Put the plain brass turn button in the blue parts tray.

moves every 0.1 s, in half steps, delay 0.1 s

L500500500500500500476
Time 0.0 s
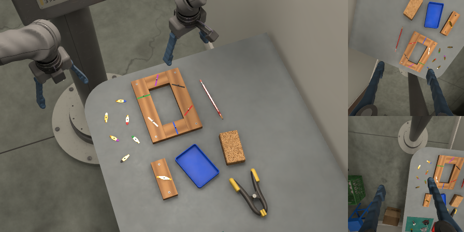C565 R424789403500600500582500558124e342725387 L514790440500600500419500442124e559741508

L514518482494504497500
L535546456485510493500
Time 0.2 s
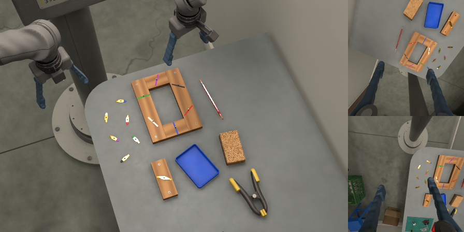C565 R424789403500600500582500558124e342725387 L514791439500600499418500442124e559742508

L554570433477516491500
L562580423474518489500
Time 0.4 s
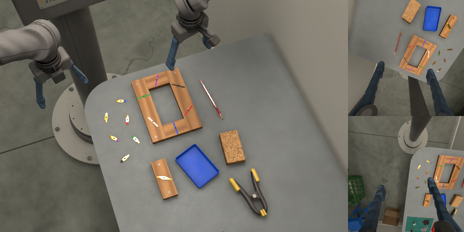C565 R424789403500600500582500558124e342725387 L518797434502600494416499446108e560744509

L565582419472518488500
L565582419472518488500
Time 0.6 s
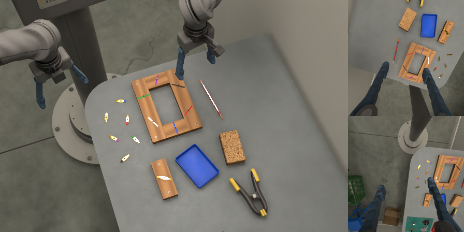C565 R424789403500600500582500558124e342725387 L524804427505599486413498451100e560748509

L565582419472520488500
L565582419472520486500
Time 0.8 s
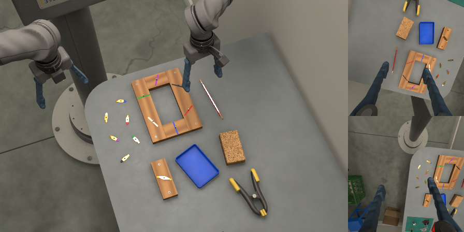C565 R424789403500600500582500558124e342725387 L529811420507597478410497456100e560752510

L565582417470520486500
L565582417470518488500
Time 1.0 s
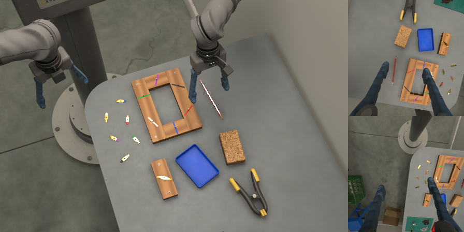C565 R424789403500600500582500558124e342725387 L535818413509595470407497462100e560756510

L565582419470518488500
L565582419470520488500
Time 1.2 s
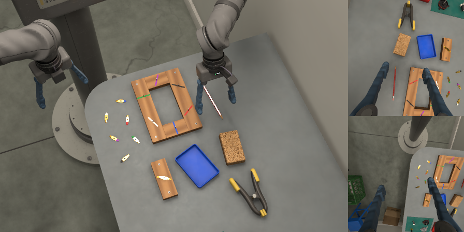C565 R424789403500600500582500558124e342725387 L541826406510592461406497467100e560760510

L565582419470520486500
L565580419470520486500
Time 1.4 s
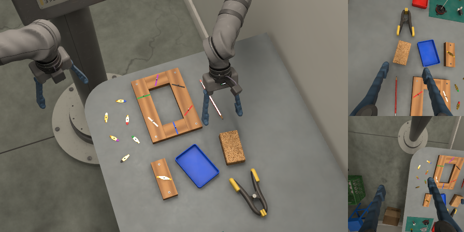C565 R424789403500600500582500558124e342725387 L546833398511588453404498474100e560764509

L549564436478514489500
L529538465485508495500
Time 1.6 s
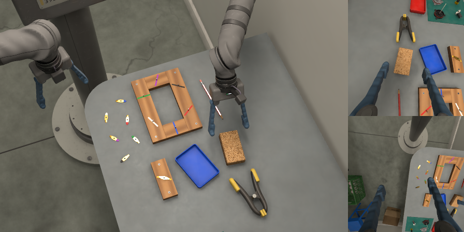C565 R424789403500600500582500558124e342725387 L551839392511584447402500479100e559768507

L511512486
hold
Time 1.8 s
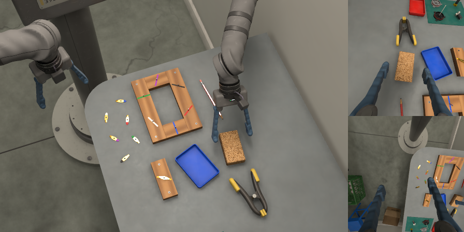C565 R424789403500600500582500558124e342725387 L553841390511582444402500480100e558769507

hold
R502502498502502498460 L500506498500500500490
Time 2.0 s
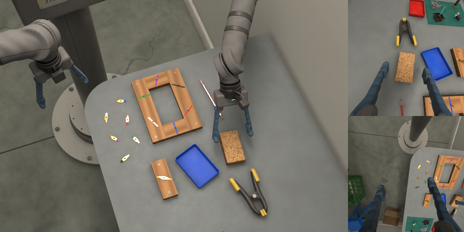C565 R424789403500600500582500558124e342725387 L553841390511582444402500480100e559769507

R514506493507512495460 L502532488
R526510483516524491460 L505562476
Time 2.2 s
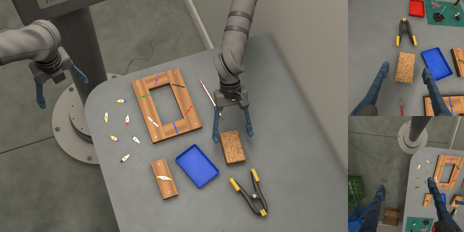C565 R425789403501600501583498556122e342726387 L553842390511582444402500480100e558770507

R535514476521534488460 L505572474
R538516473523538486460 L504562480
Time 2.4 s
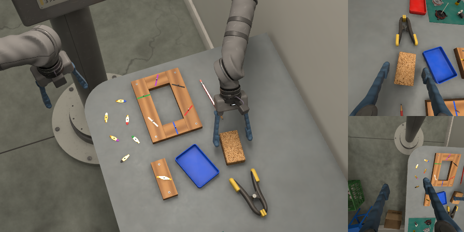C565 R428790401505600507588492547084e342729386 L553849387511582444402500480090e557773503

R538516475522538484460 L502536490
R538516475522538484460
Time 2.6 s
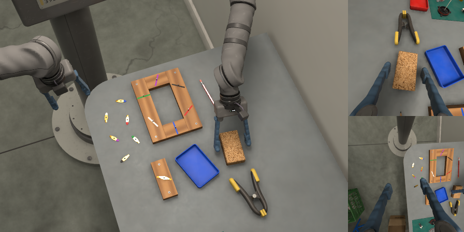C565 R431792399510599513592486536073e341733385 L554853386511582444402500480090e556775502

R538516475522536484460
R540516475523536484483 L500500500500498498460
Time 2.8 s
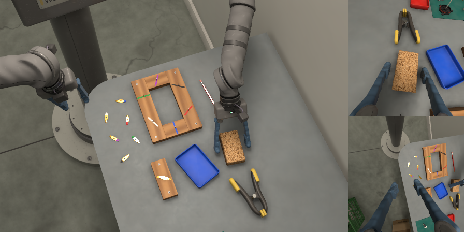C565 R435793396517597518595479524033e341737384 L554854386511582444402500480090e556776502

R540518473523536484500 L500500500500498500460
R540518473523538484500 L500500500500500500460
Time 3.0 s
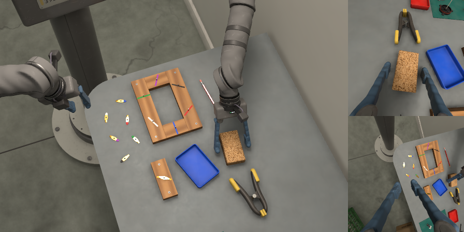C565 R438795394523594523596474512030e340742383 L554854386512582444402500479090e556776502

R538518473521538486500
R540520473522538484500 L500500500500500500460
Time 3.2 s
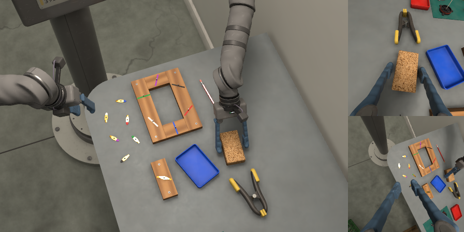C565 R442796392530592527595469499030e339746383 L554854386512582444402500480061e556776502

R540522473522538484500 L500500500500500500490
R540524473523538484500 L498494500500500500490
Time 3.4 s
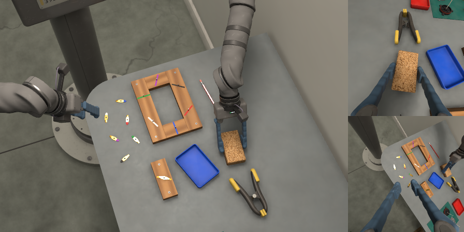C565 R445798389537588529593465486030e339750383 L554854386512582444402500480061e556776502

R540526473523536484500 L498466500500500500490
R538528471523536484500 L493434495500502500500
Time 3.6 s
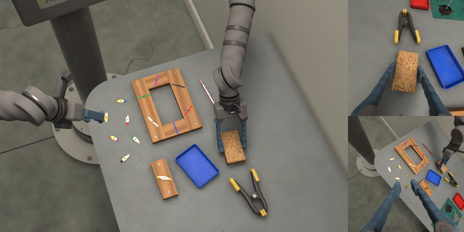C565 R449800387544584530589463473030e338755383 L554852386512582444402500480061e556775502

R538528473522538484500 L465426479500512500500
R538528471521538486500 L432442460502522498500
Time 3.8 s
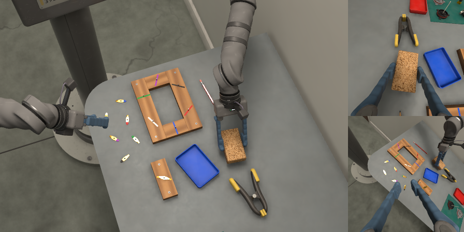C565 R452803385551580531583461461030e338760383 L552845385511582443402500482061e557772502

R538528471522538484500 L405468445504530499500
R538528471523538484500 L388484435505534497500
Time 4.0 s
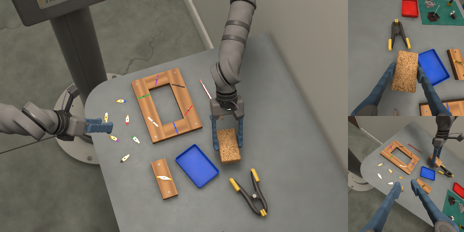C565 R455805382558576530577461449030e337764384 L544842380506582444400501490061e556771497

R538530471523538484500 L383496432504536499500
R538530471522538484500 L384500434504536499500e469478410
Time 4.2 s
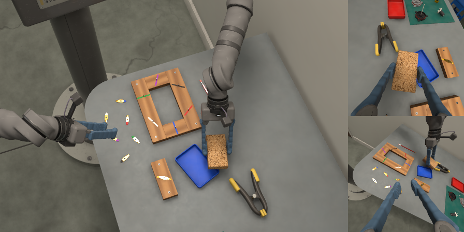C565 R459808379565571528568462438030e337769385 L534841374501583445400502501061e554771490

R538534471522538484500 L395506445504530499500e470468417
R538536471522538484500 L412512460502524498500e471468431
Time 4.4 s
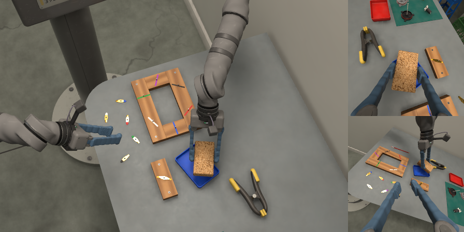C565 R462811377571566525559464428030e336773386 L524841369496584446401502511061e551768482

R538538471522538484500 L431524478e478488455
R538538471521538486500 L453528493
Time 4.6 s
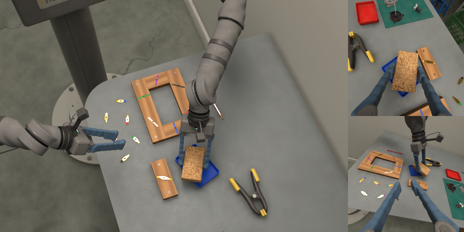C565 R466814374576561521549467419030e337778387 L518843366493584447401502516061e549766477

R538540471523538486500 L471522500
R539540469523538484500
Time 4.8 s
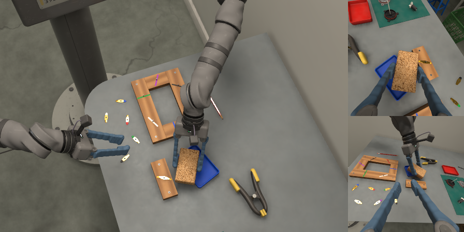C565 R469817372581557516538471412030e337782388 L514846366493584447401502517061e548767476

R539542469522538484500
R537542469522538484500
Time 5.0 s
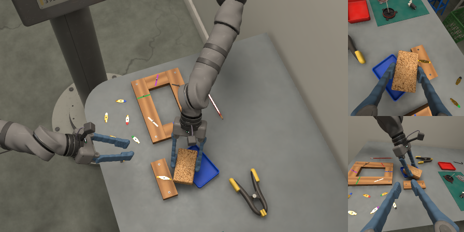C565 R472821369585552511526476407030e338787389 L514846367493584447401502517061e548767476

R539542469522538484500
R541546469521538486500
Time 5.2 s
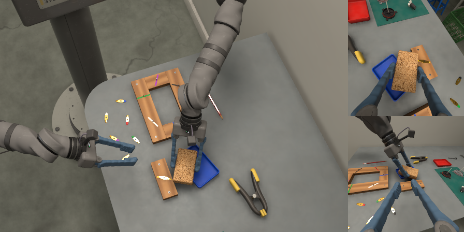C565 R476825366588547504514481403030e340791391 L514846367493584447401502517061e548767476

R544554472521536486500
R551558477519532487500
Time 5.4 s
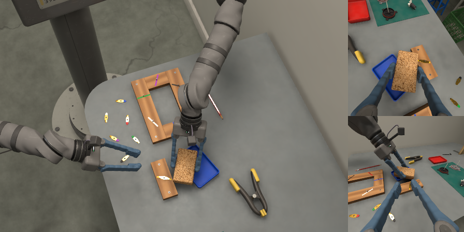C565 R480829363590543497503488401030e342796393 L514846367493584447401502517061e548767476

R553562480516528489500
R552562484512524490500
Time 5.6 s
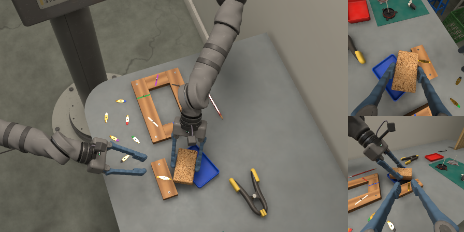C565 R484834362591541492494493400030e346801395 L514846367493584447401502517061e548767476

R549560487510520492500
R545558490509518494500
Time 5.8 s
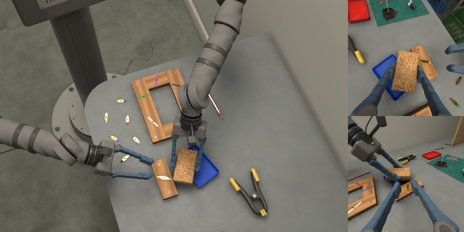C565 R489840361592538488488497401030e351805397 L514846367493584447401502517061e548767476

R532540492
hold
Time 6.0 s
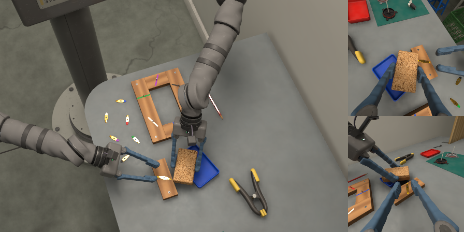C565 R492844360592537485484500401030e355808399 L514846367493584447401502517061e548767476

R505506497
hold
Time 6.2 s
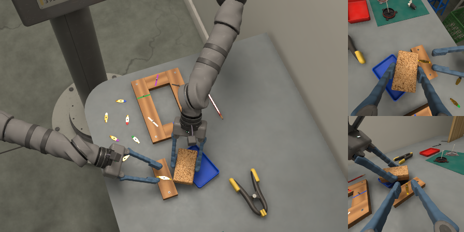C565 R493845360591537484483500401030e356809399 L514846366493584447401502517061e548767476

hold
R500510500500502500470 L496504499500502500500
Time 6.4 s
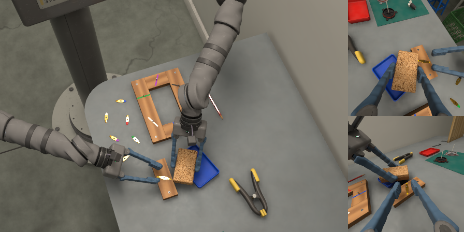C565 R493845360591537484483500401030e356809399 L514846367493584447401502517061e548767476

R500518500 L492510500
R500524500 L490512500
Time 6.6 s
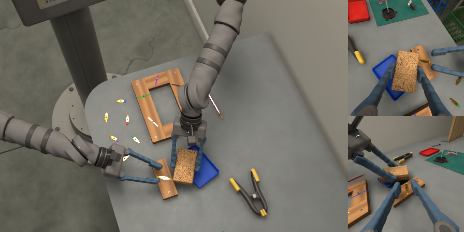C565 R493846360591537484482500402030e356810400 L513847366492584447402502518061e547768476

R500520500 L492512500
R500518500 L494510501
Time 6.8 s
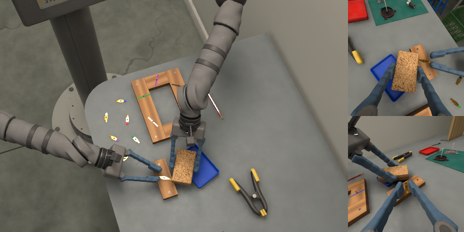C565 R493848360591537483482500402000e356810400 L513848366492584447402502518061e547768475

R500514502 L496510501
R500512500
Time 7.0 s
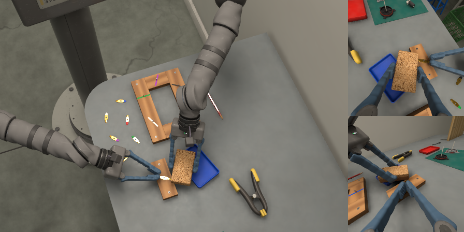C565 R493849360591537483482500402000e357811400 L512849367492584447402502518061e547769475

R498510500
hold
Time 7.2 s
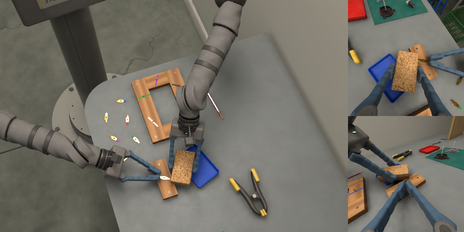C565 R493850360591537483482500402000e357811400 L512849367492584446402502518061e547769475

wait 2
R502506498 L498502500
R507506497 L496500501
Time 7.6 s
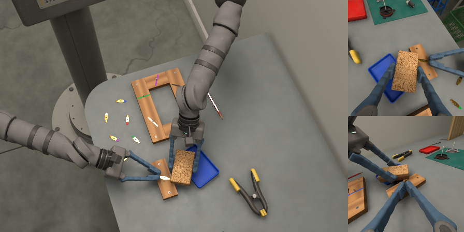C565 R493850360591537483482500402000e357811400 L512849367492584446402502518061e547769475

R509504498 L492500500
R511504496 L490500500
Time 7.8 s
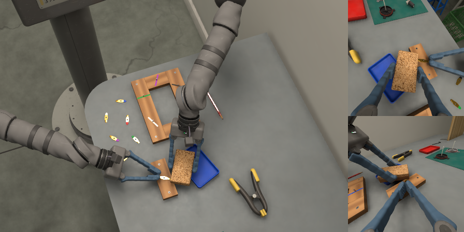C565 R493850360591537483482500402000e357811400 L511849367492584446402502518061e547769475

R511504498 L490500500
L489500502
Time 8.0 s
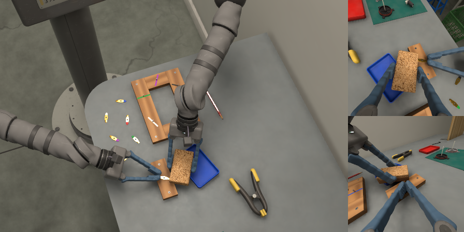C565 R494850359591537483482500402000e358810400 L511849367493584446402502517061e547769475

hold
hold
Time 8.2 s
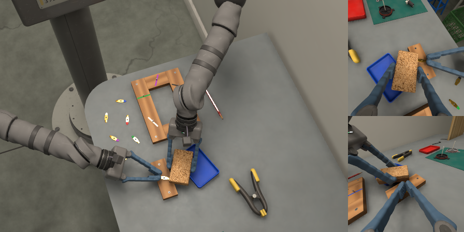C565 R494850359591537483482500402000e358810400 L511849367493584446401503517061e547769475

L490498500
L490496500
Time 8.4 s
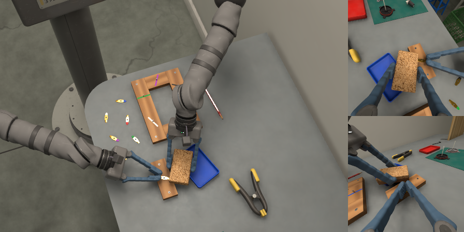C565 R494850359591537483482500402000e358810400 L511849367494584446401503516061e547769475

L490494500
L490492500
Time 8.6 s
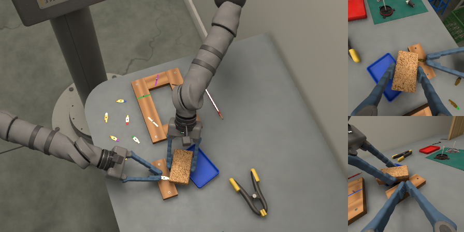C565 R494850359591537483482500402000e358810400 L511848367494584447401503516061e547768475

L492492500
L492492500
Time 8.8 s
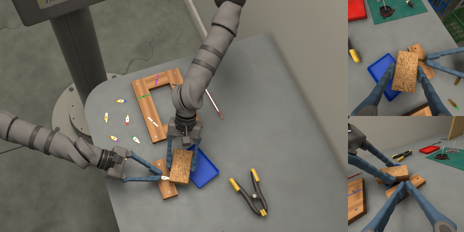C565 R494850359591537483482500402000e358810400 L511848367494584447401503516061e547768475

hold
L490494500
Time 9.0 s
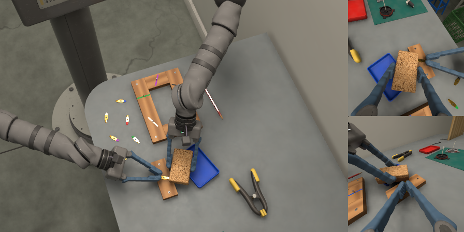C565 R494850359591537483482500402000e358810400 L511847367494584447401503516061e547768475

hold
hold
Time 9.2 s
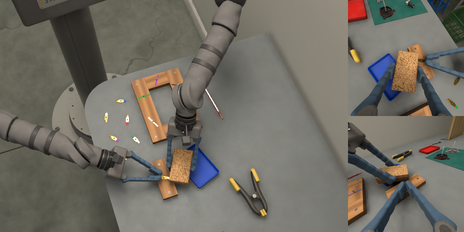C565 R494850359591537483482500402000e358810400 L511847367494584447401503516061e547768475

hold
R502502500500500500512 L492500500
R500500502
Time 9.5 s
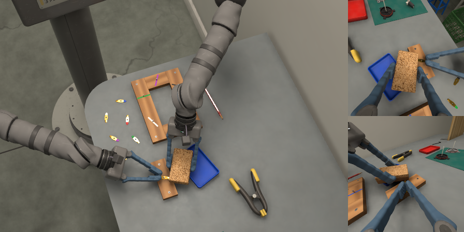C565 R494850359591537483482500402000e358810400 L511847367494584447401503516061e547768475

R496498501
R493496503 L492500500
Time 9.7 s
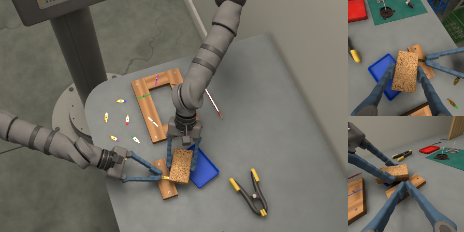C565 R494850360591537483482500402011e357811400 L511847367494584447401503516061e547768475

hold
hold
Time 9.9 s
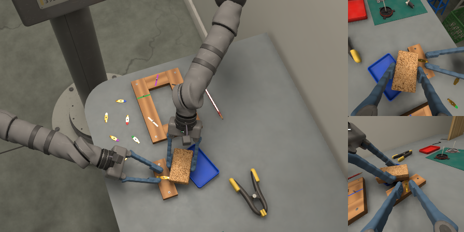C565 R493849360591537483482500402018e357811400 L511847367494584447401503516061e547768475

L492502500
L492504498
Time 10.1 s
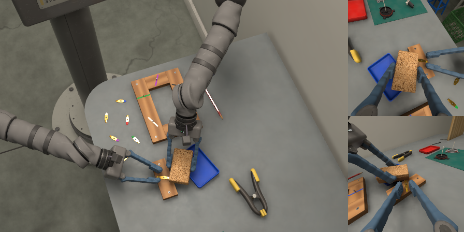C565 R493849360591537483482500402018e357811400 L511847367494584447401503516061e547768475

R504498499 L492506500
R509498498 L492506500500504502500
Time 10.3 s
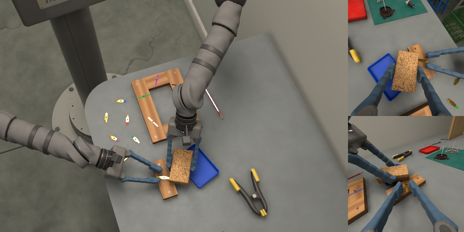C565 R493849360591537483482500402018e357811400 L511848367494584447401503517061e547768475

R513498496 L494506501
R513498496 L492506500
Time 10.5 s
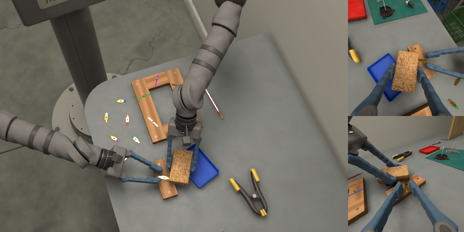C565 R494849359591537483482500402018e358810400 L511848367493584446401503517061e547769475

R511498498 L492504500
hold
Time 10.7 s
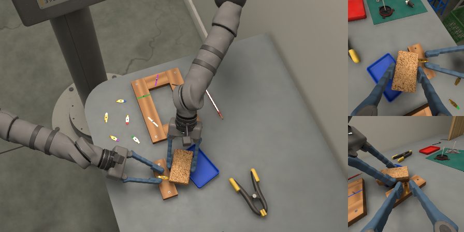C565 R495849359591537483482500402018e359810400 L511849367493584446401503517061e547769475

hold
hold
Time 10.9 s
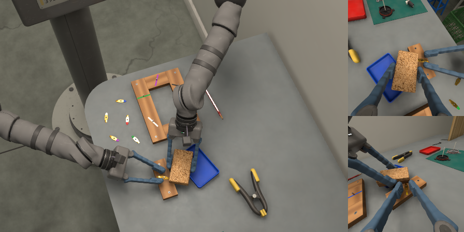C565 R496849359591537483482500402018e359810400 L511849367493584446401503517061e547769475

R499502504500494500500
R500502502500488500500e504474480
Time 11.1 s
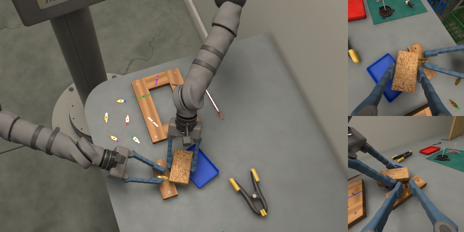C565 R496849359591537483482500402018e359810400 L511849367493584446401503517061e547769475

R500504500e503476482
R500504498e504486491
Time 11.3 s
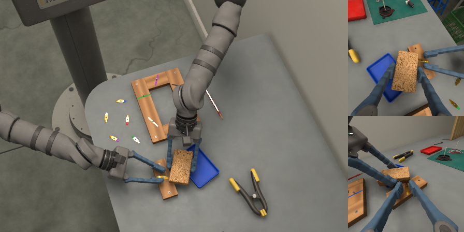C565 R496849359592537487486500401018e360807398 L511849367493584446401503517061e547769475

R500506500500498500500
hold
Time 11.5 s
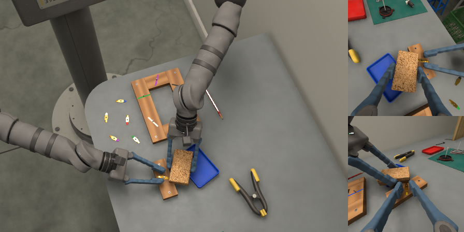C565 R496850359592537488487500401018e360807398 L511849367493584446401503517061e547769475

hold
hold
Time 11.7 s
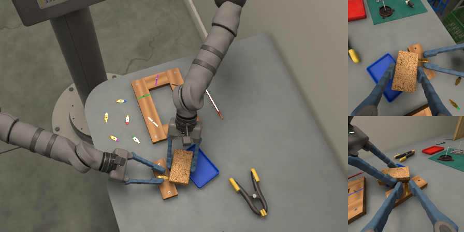C565 R496850359592537488487500401018e360807398 L511849367493584446401503517061e547769475

R500502500500500500491
R500502500500500500491
R500502500500500500491
hold
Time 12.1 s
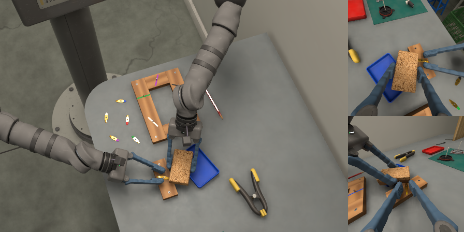C565 R496850359592537488487500401018e360807398 L511849367493584446401503517061e547769475

R500502502500500500485
hold
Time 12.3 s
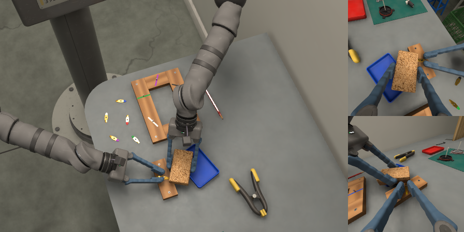C565 R496850359592537488487500401008e360807398 L511849367493584446401503517061e547769475

hold
hold
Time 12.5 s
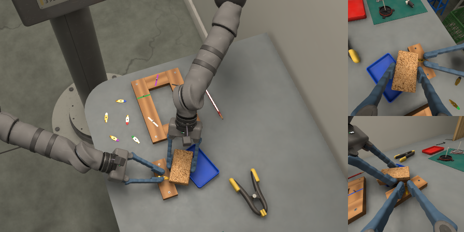C565 R496850359592537488487500401008e360807398 L511849367493584446401503517061e547769475

hold
hold
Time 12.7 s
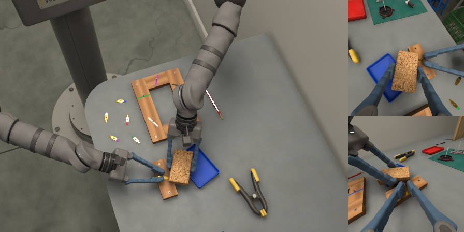C565 R496850359592537488487500401006e360807398 L511849367493584446401503517061e547769475

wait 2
L492498500
L492494500
R500500500499500494500 L492492500
R502498500499500485500 L492490500
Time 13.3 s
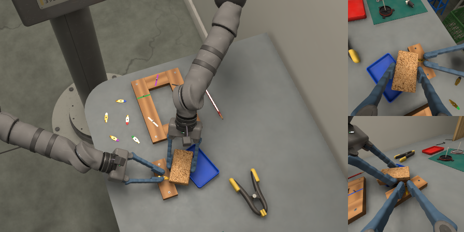C565 R496850359592537488487500401006e360808398 L511848367493584447401503517061e547768475

R504496501498500479500 L492488500
R502496500496500477500 L492488500
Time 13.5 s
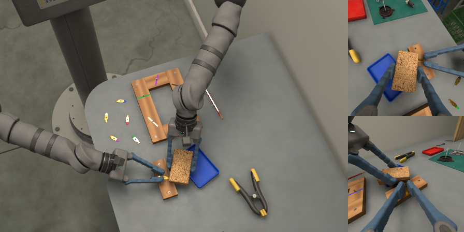C565 R496850359594532488487500401006e360813402 L511848367494584447401503517061e547768475

R502494500 L492488500
R502490498 L492486500
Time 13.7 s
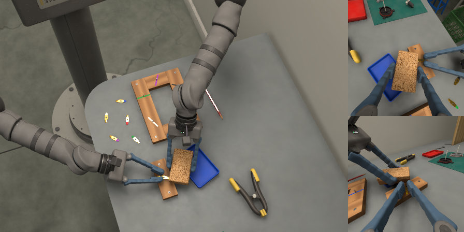C565 R495849359596526488488500401006e361818407 L511847367494584447401503517061e547768475

R504486499 L492486500
R504486499500502498500 L494486501
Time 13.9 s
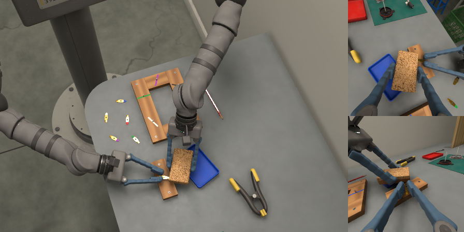C565 R495849359596524488488500401006e360818407 L511846367493584447402503517061e547767475

R504488499 L500490498
L509492498
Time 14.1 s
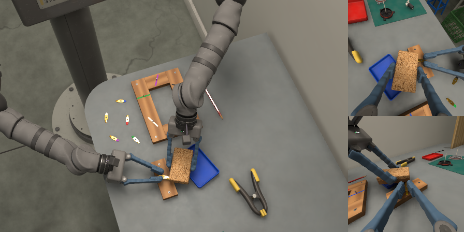C565 R495848359596524487487500401006e360818407 L511845367493584447402503517061e547767475

R504486499 L517496495
R502482498 L524498494
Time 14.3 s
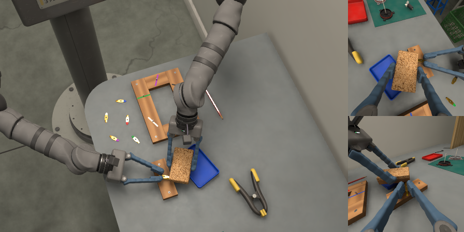C565 R496847359596524487487500401006e360818406 L511845367492584447402502518061e548767476

R500480500
R498482500 L511500498
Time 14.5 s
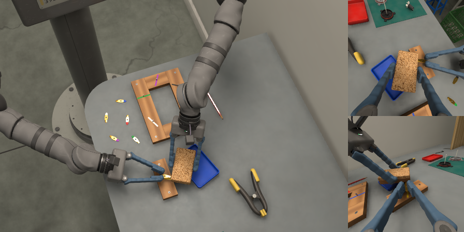C565 R496846359596523487487500401006e360816405 L513845366492584447402502518061e548767476

R500486500
L502500500
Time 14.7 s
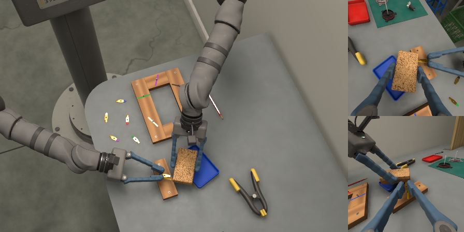C565 R496844359596524487487500401006e359815404 L514845366492584447402502518061e548767476

hold
hold
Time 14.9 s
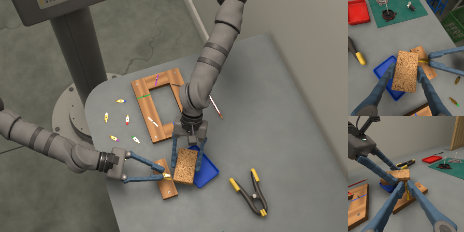C565 R496844359596524487487500401006e359815404 L514845366492584447402502518061e548767476

L516474501500498500500
R504498501 L536454505500496500500
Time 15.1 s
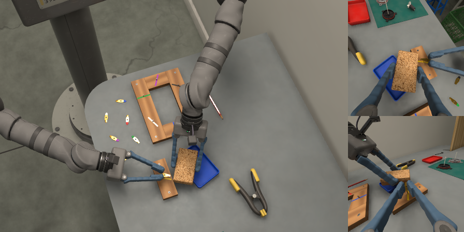C565 R496844359596523487487500401006e359815404 L515844366492584447402502518061e548766476

R521488508501498506500 L563458521500488500500e524468535
R542478514502498513500 L584486539498478502500e528480552
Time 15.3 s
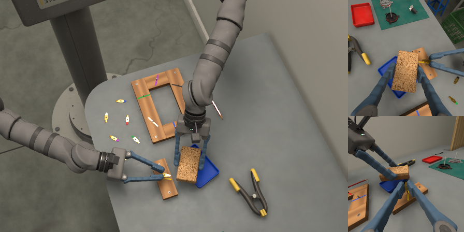C565 R497843360596524487487500401006e360814403 L519839367494584446401502516061e550763479

R561476522502500519500 L598510552498472502500e530496565
R571484524502500523500e563420449 L603518557496470501500
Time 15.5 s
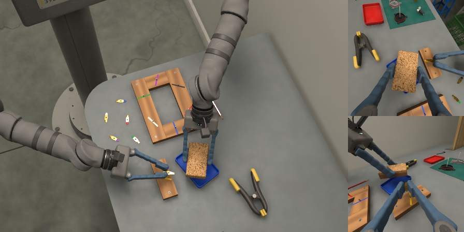C565 R502841362595529488487500401006e363807397 L528840372498584445400502507061e553762484

R578496528503500525500 L603520557496468501500
R582506526505500527500 L601522557496468501500
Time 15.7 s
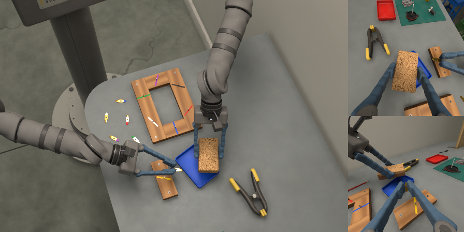C565 R509840364593536489488500401006e369801395 L537841377502583444400501498061e555763490

R582512526503500525500 L597526554498470502500
R577516525504500523500 L590532550498474502500
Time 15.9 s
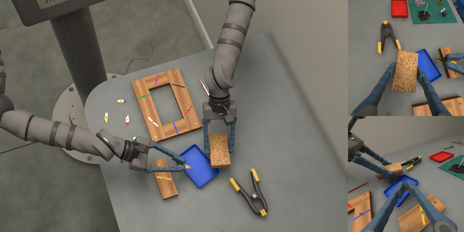C565 R516841367590543489488500401006e378799395 L546843381507582444401501488061e557764496

R561522520503502517500 L562544535498480500500
R544526515 L535552519
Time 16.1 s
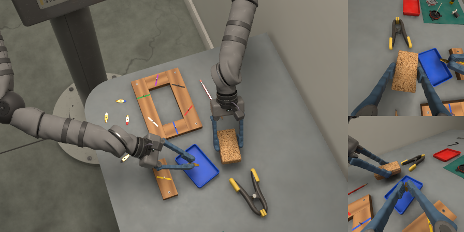C565 R522843369587548490488500401006e386797396 L552847385511582444402500482061e558766500

R525520509 L511548506
R511510504500500502500 L502532500
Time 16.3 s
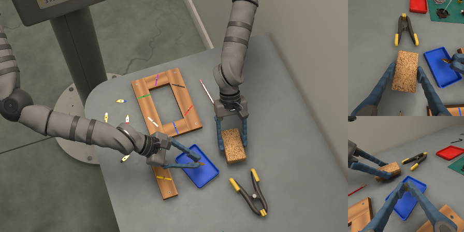C565 R525845369586550489487500401006e389797398 L554852386512582444402500480061e557768500

R504502503 L500516500500500500500
L500506500
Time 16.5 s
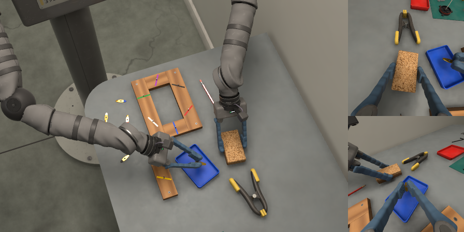C565 R526845370586550489488500401006e390797398 L554853386512582444402501480061e557769499

hold
hold
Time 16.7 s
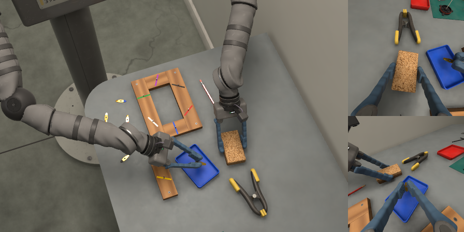C565 R525845370586550489488500401006e390797398 L554854386512582444402500480061e557769499

hold
R498514500 L500500500500500500529
R498528502
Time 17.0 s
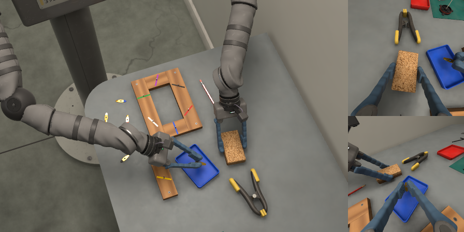C565 R525845370586550489488500401006e390797398 L554854386512582444402500480061e557769499

R497538504
R497536504
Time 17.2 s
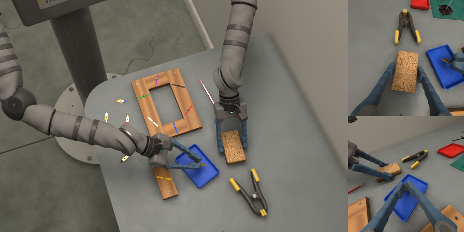C565 R525849370586550489488500401006e390799399 L554854386512582444402500480087e557769499

R498528502
R500520502 L500494502
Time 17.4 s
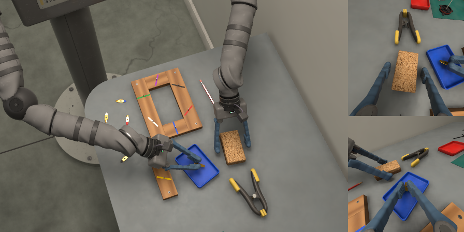C565 R525852370586550489488500401006e391800400 L554854386512582444402500480090e557769499

L498468510
R500506500 L496438520
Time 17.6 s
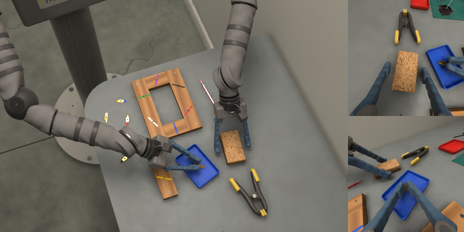C565 R525853370586550489488500401006e391801400 L554852387512582444402500480090e557768500

L494414531
L492406541
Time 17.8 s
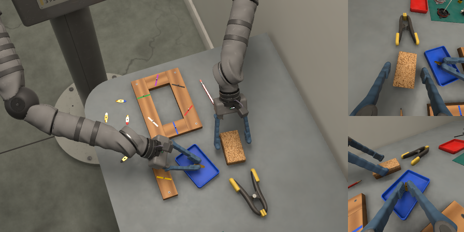C565 R525853370586550489488500401006e391801400 L553845389512582444402501480090e559765504

R500500500 L490406551
L487410555
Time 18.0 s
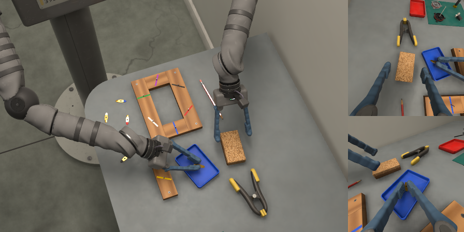C565 R525853370586550489488500401006e391801400 L553837393512582444402501479090e560761509

L490438541
hold
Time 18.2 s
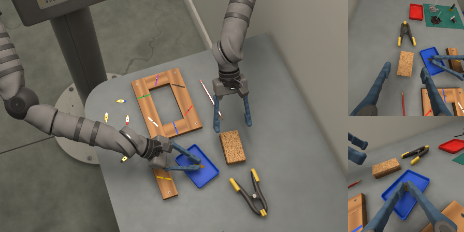C565 R525853370586550489488500401006e391801400 L552830398512582443402501479090e561758514

hold
hold
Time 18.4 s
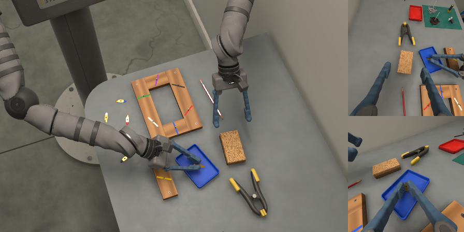C565 R525853370586550489488500401006e391801400 L551829398512582444402500480090e561758515

hold
R500500500500500500515
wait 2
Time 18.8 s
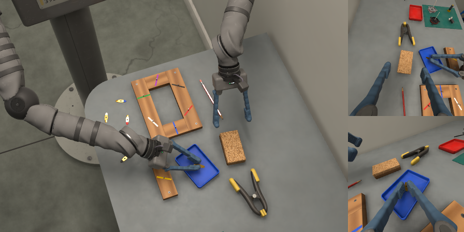C565 R525853370586550489488500401006e391801400 L551829398512582444402500480090e561758515

hold
hold
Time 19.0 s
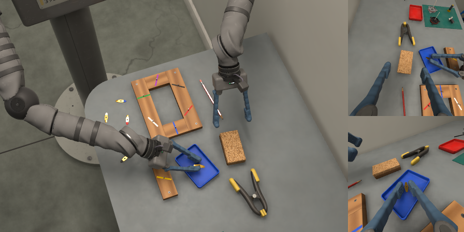C565 R525853370586550489488500401022e391801400 L551829398512582444402500480090e561758515

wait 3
R500492500
R500478500
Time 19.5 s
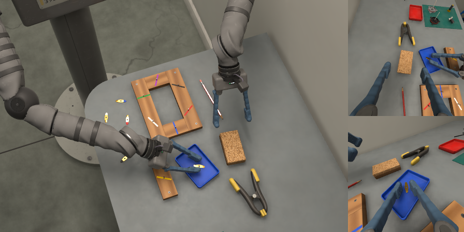C565 R525853370586550489488500401022e391801400 L551829398512582444402500480090e561758515

R500456500
R500436500
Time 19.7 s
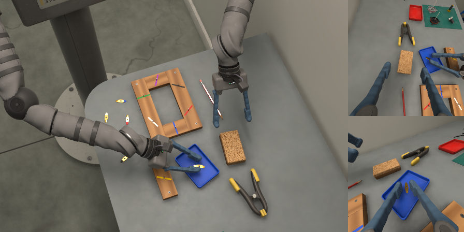C565 R525851370586550489487500401022e390799399 L551829398512582444402500480090e561758515

R500420500
R500410500
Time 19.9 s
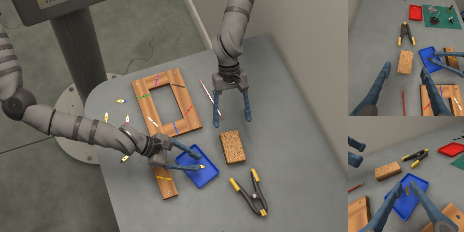C565 R525845370586550489488500401022e389797397 L551829398512582444402500480090e561758515

R500422500
R500452502
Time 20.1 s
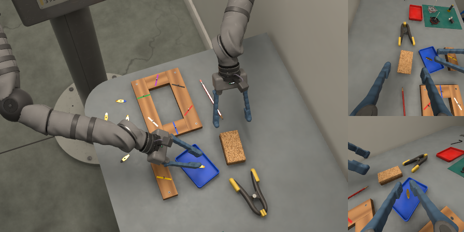C565 R525837370586550489487500401022e388794395 L551829398512582444402500480090e561758515

hold
hold
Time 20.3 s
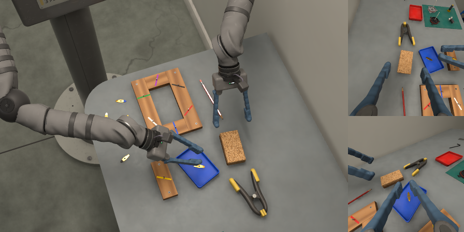C565 R525833370586550489487500401022e387793394 L551829398512582444402500480090e561758515

hold
hold
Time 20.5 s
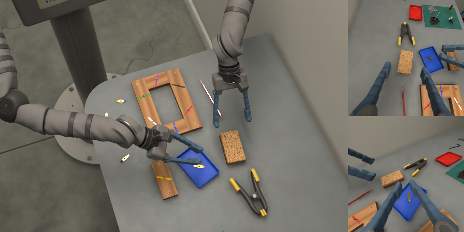C565 R525833370586550489488500401022e387793394 L551829398512582444402500480090e561758515

hold
hold
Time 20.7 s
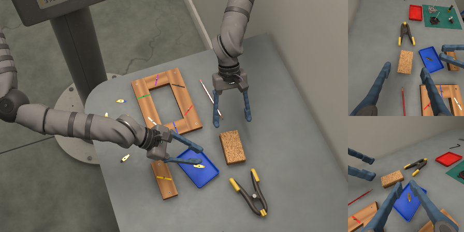C565 R525833370586550489488500401022e387793394 L551829398512582444402500480090e561758515

hold
hold
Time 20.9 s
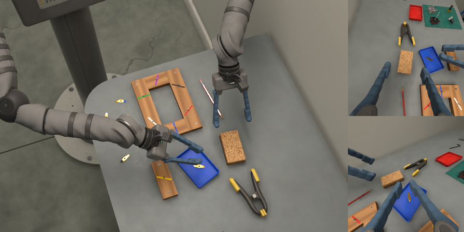C565 R525833370586550489488500401022e387793394 L551829398512582444402500480090e561758515

hold
hold
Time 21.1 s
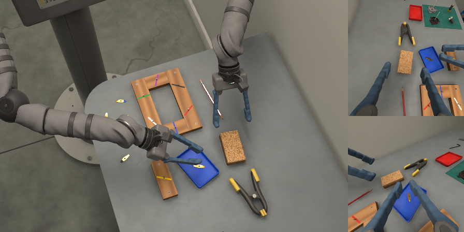C565 R525833370586550489488500401022e387793394 L551829398512582444402500480090e561758515

done
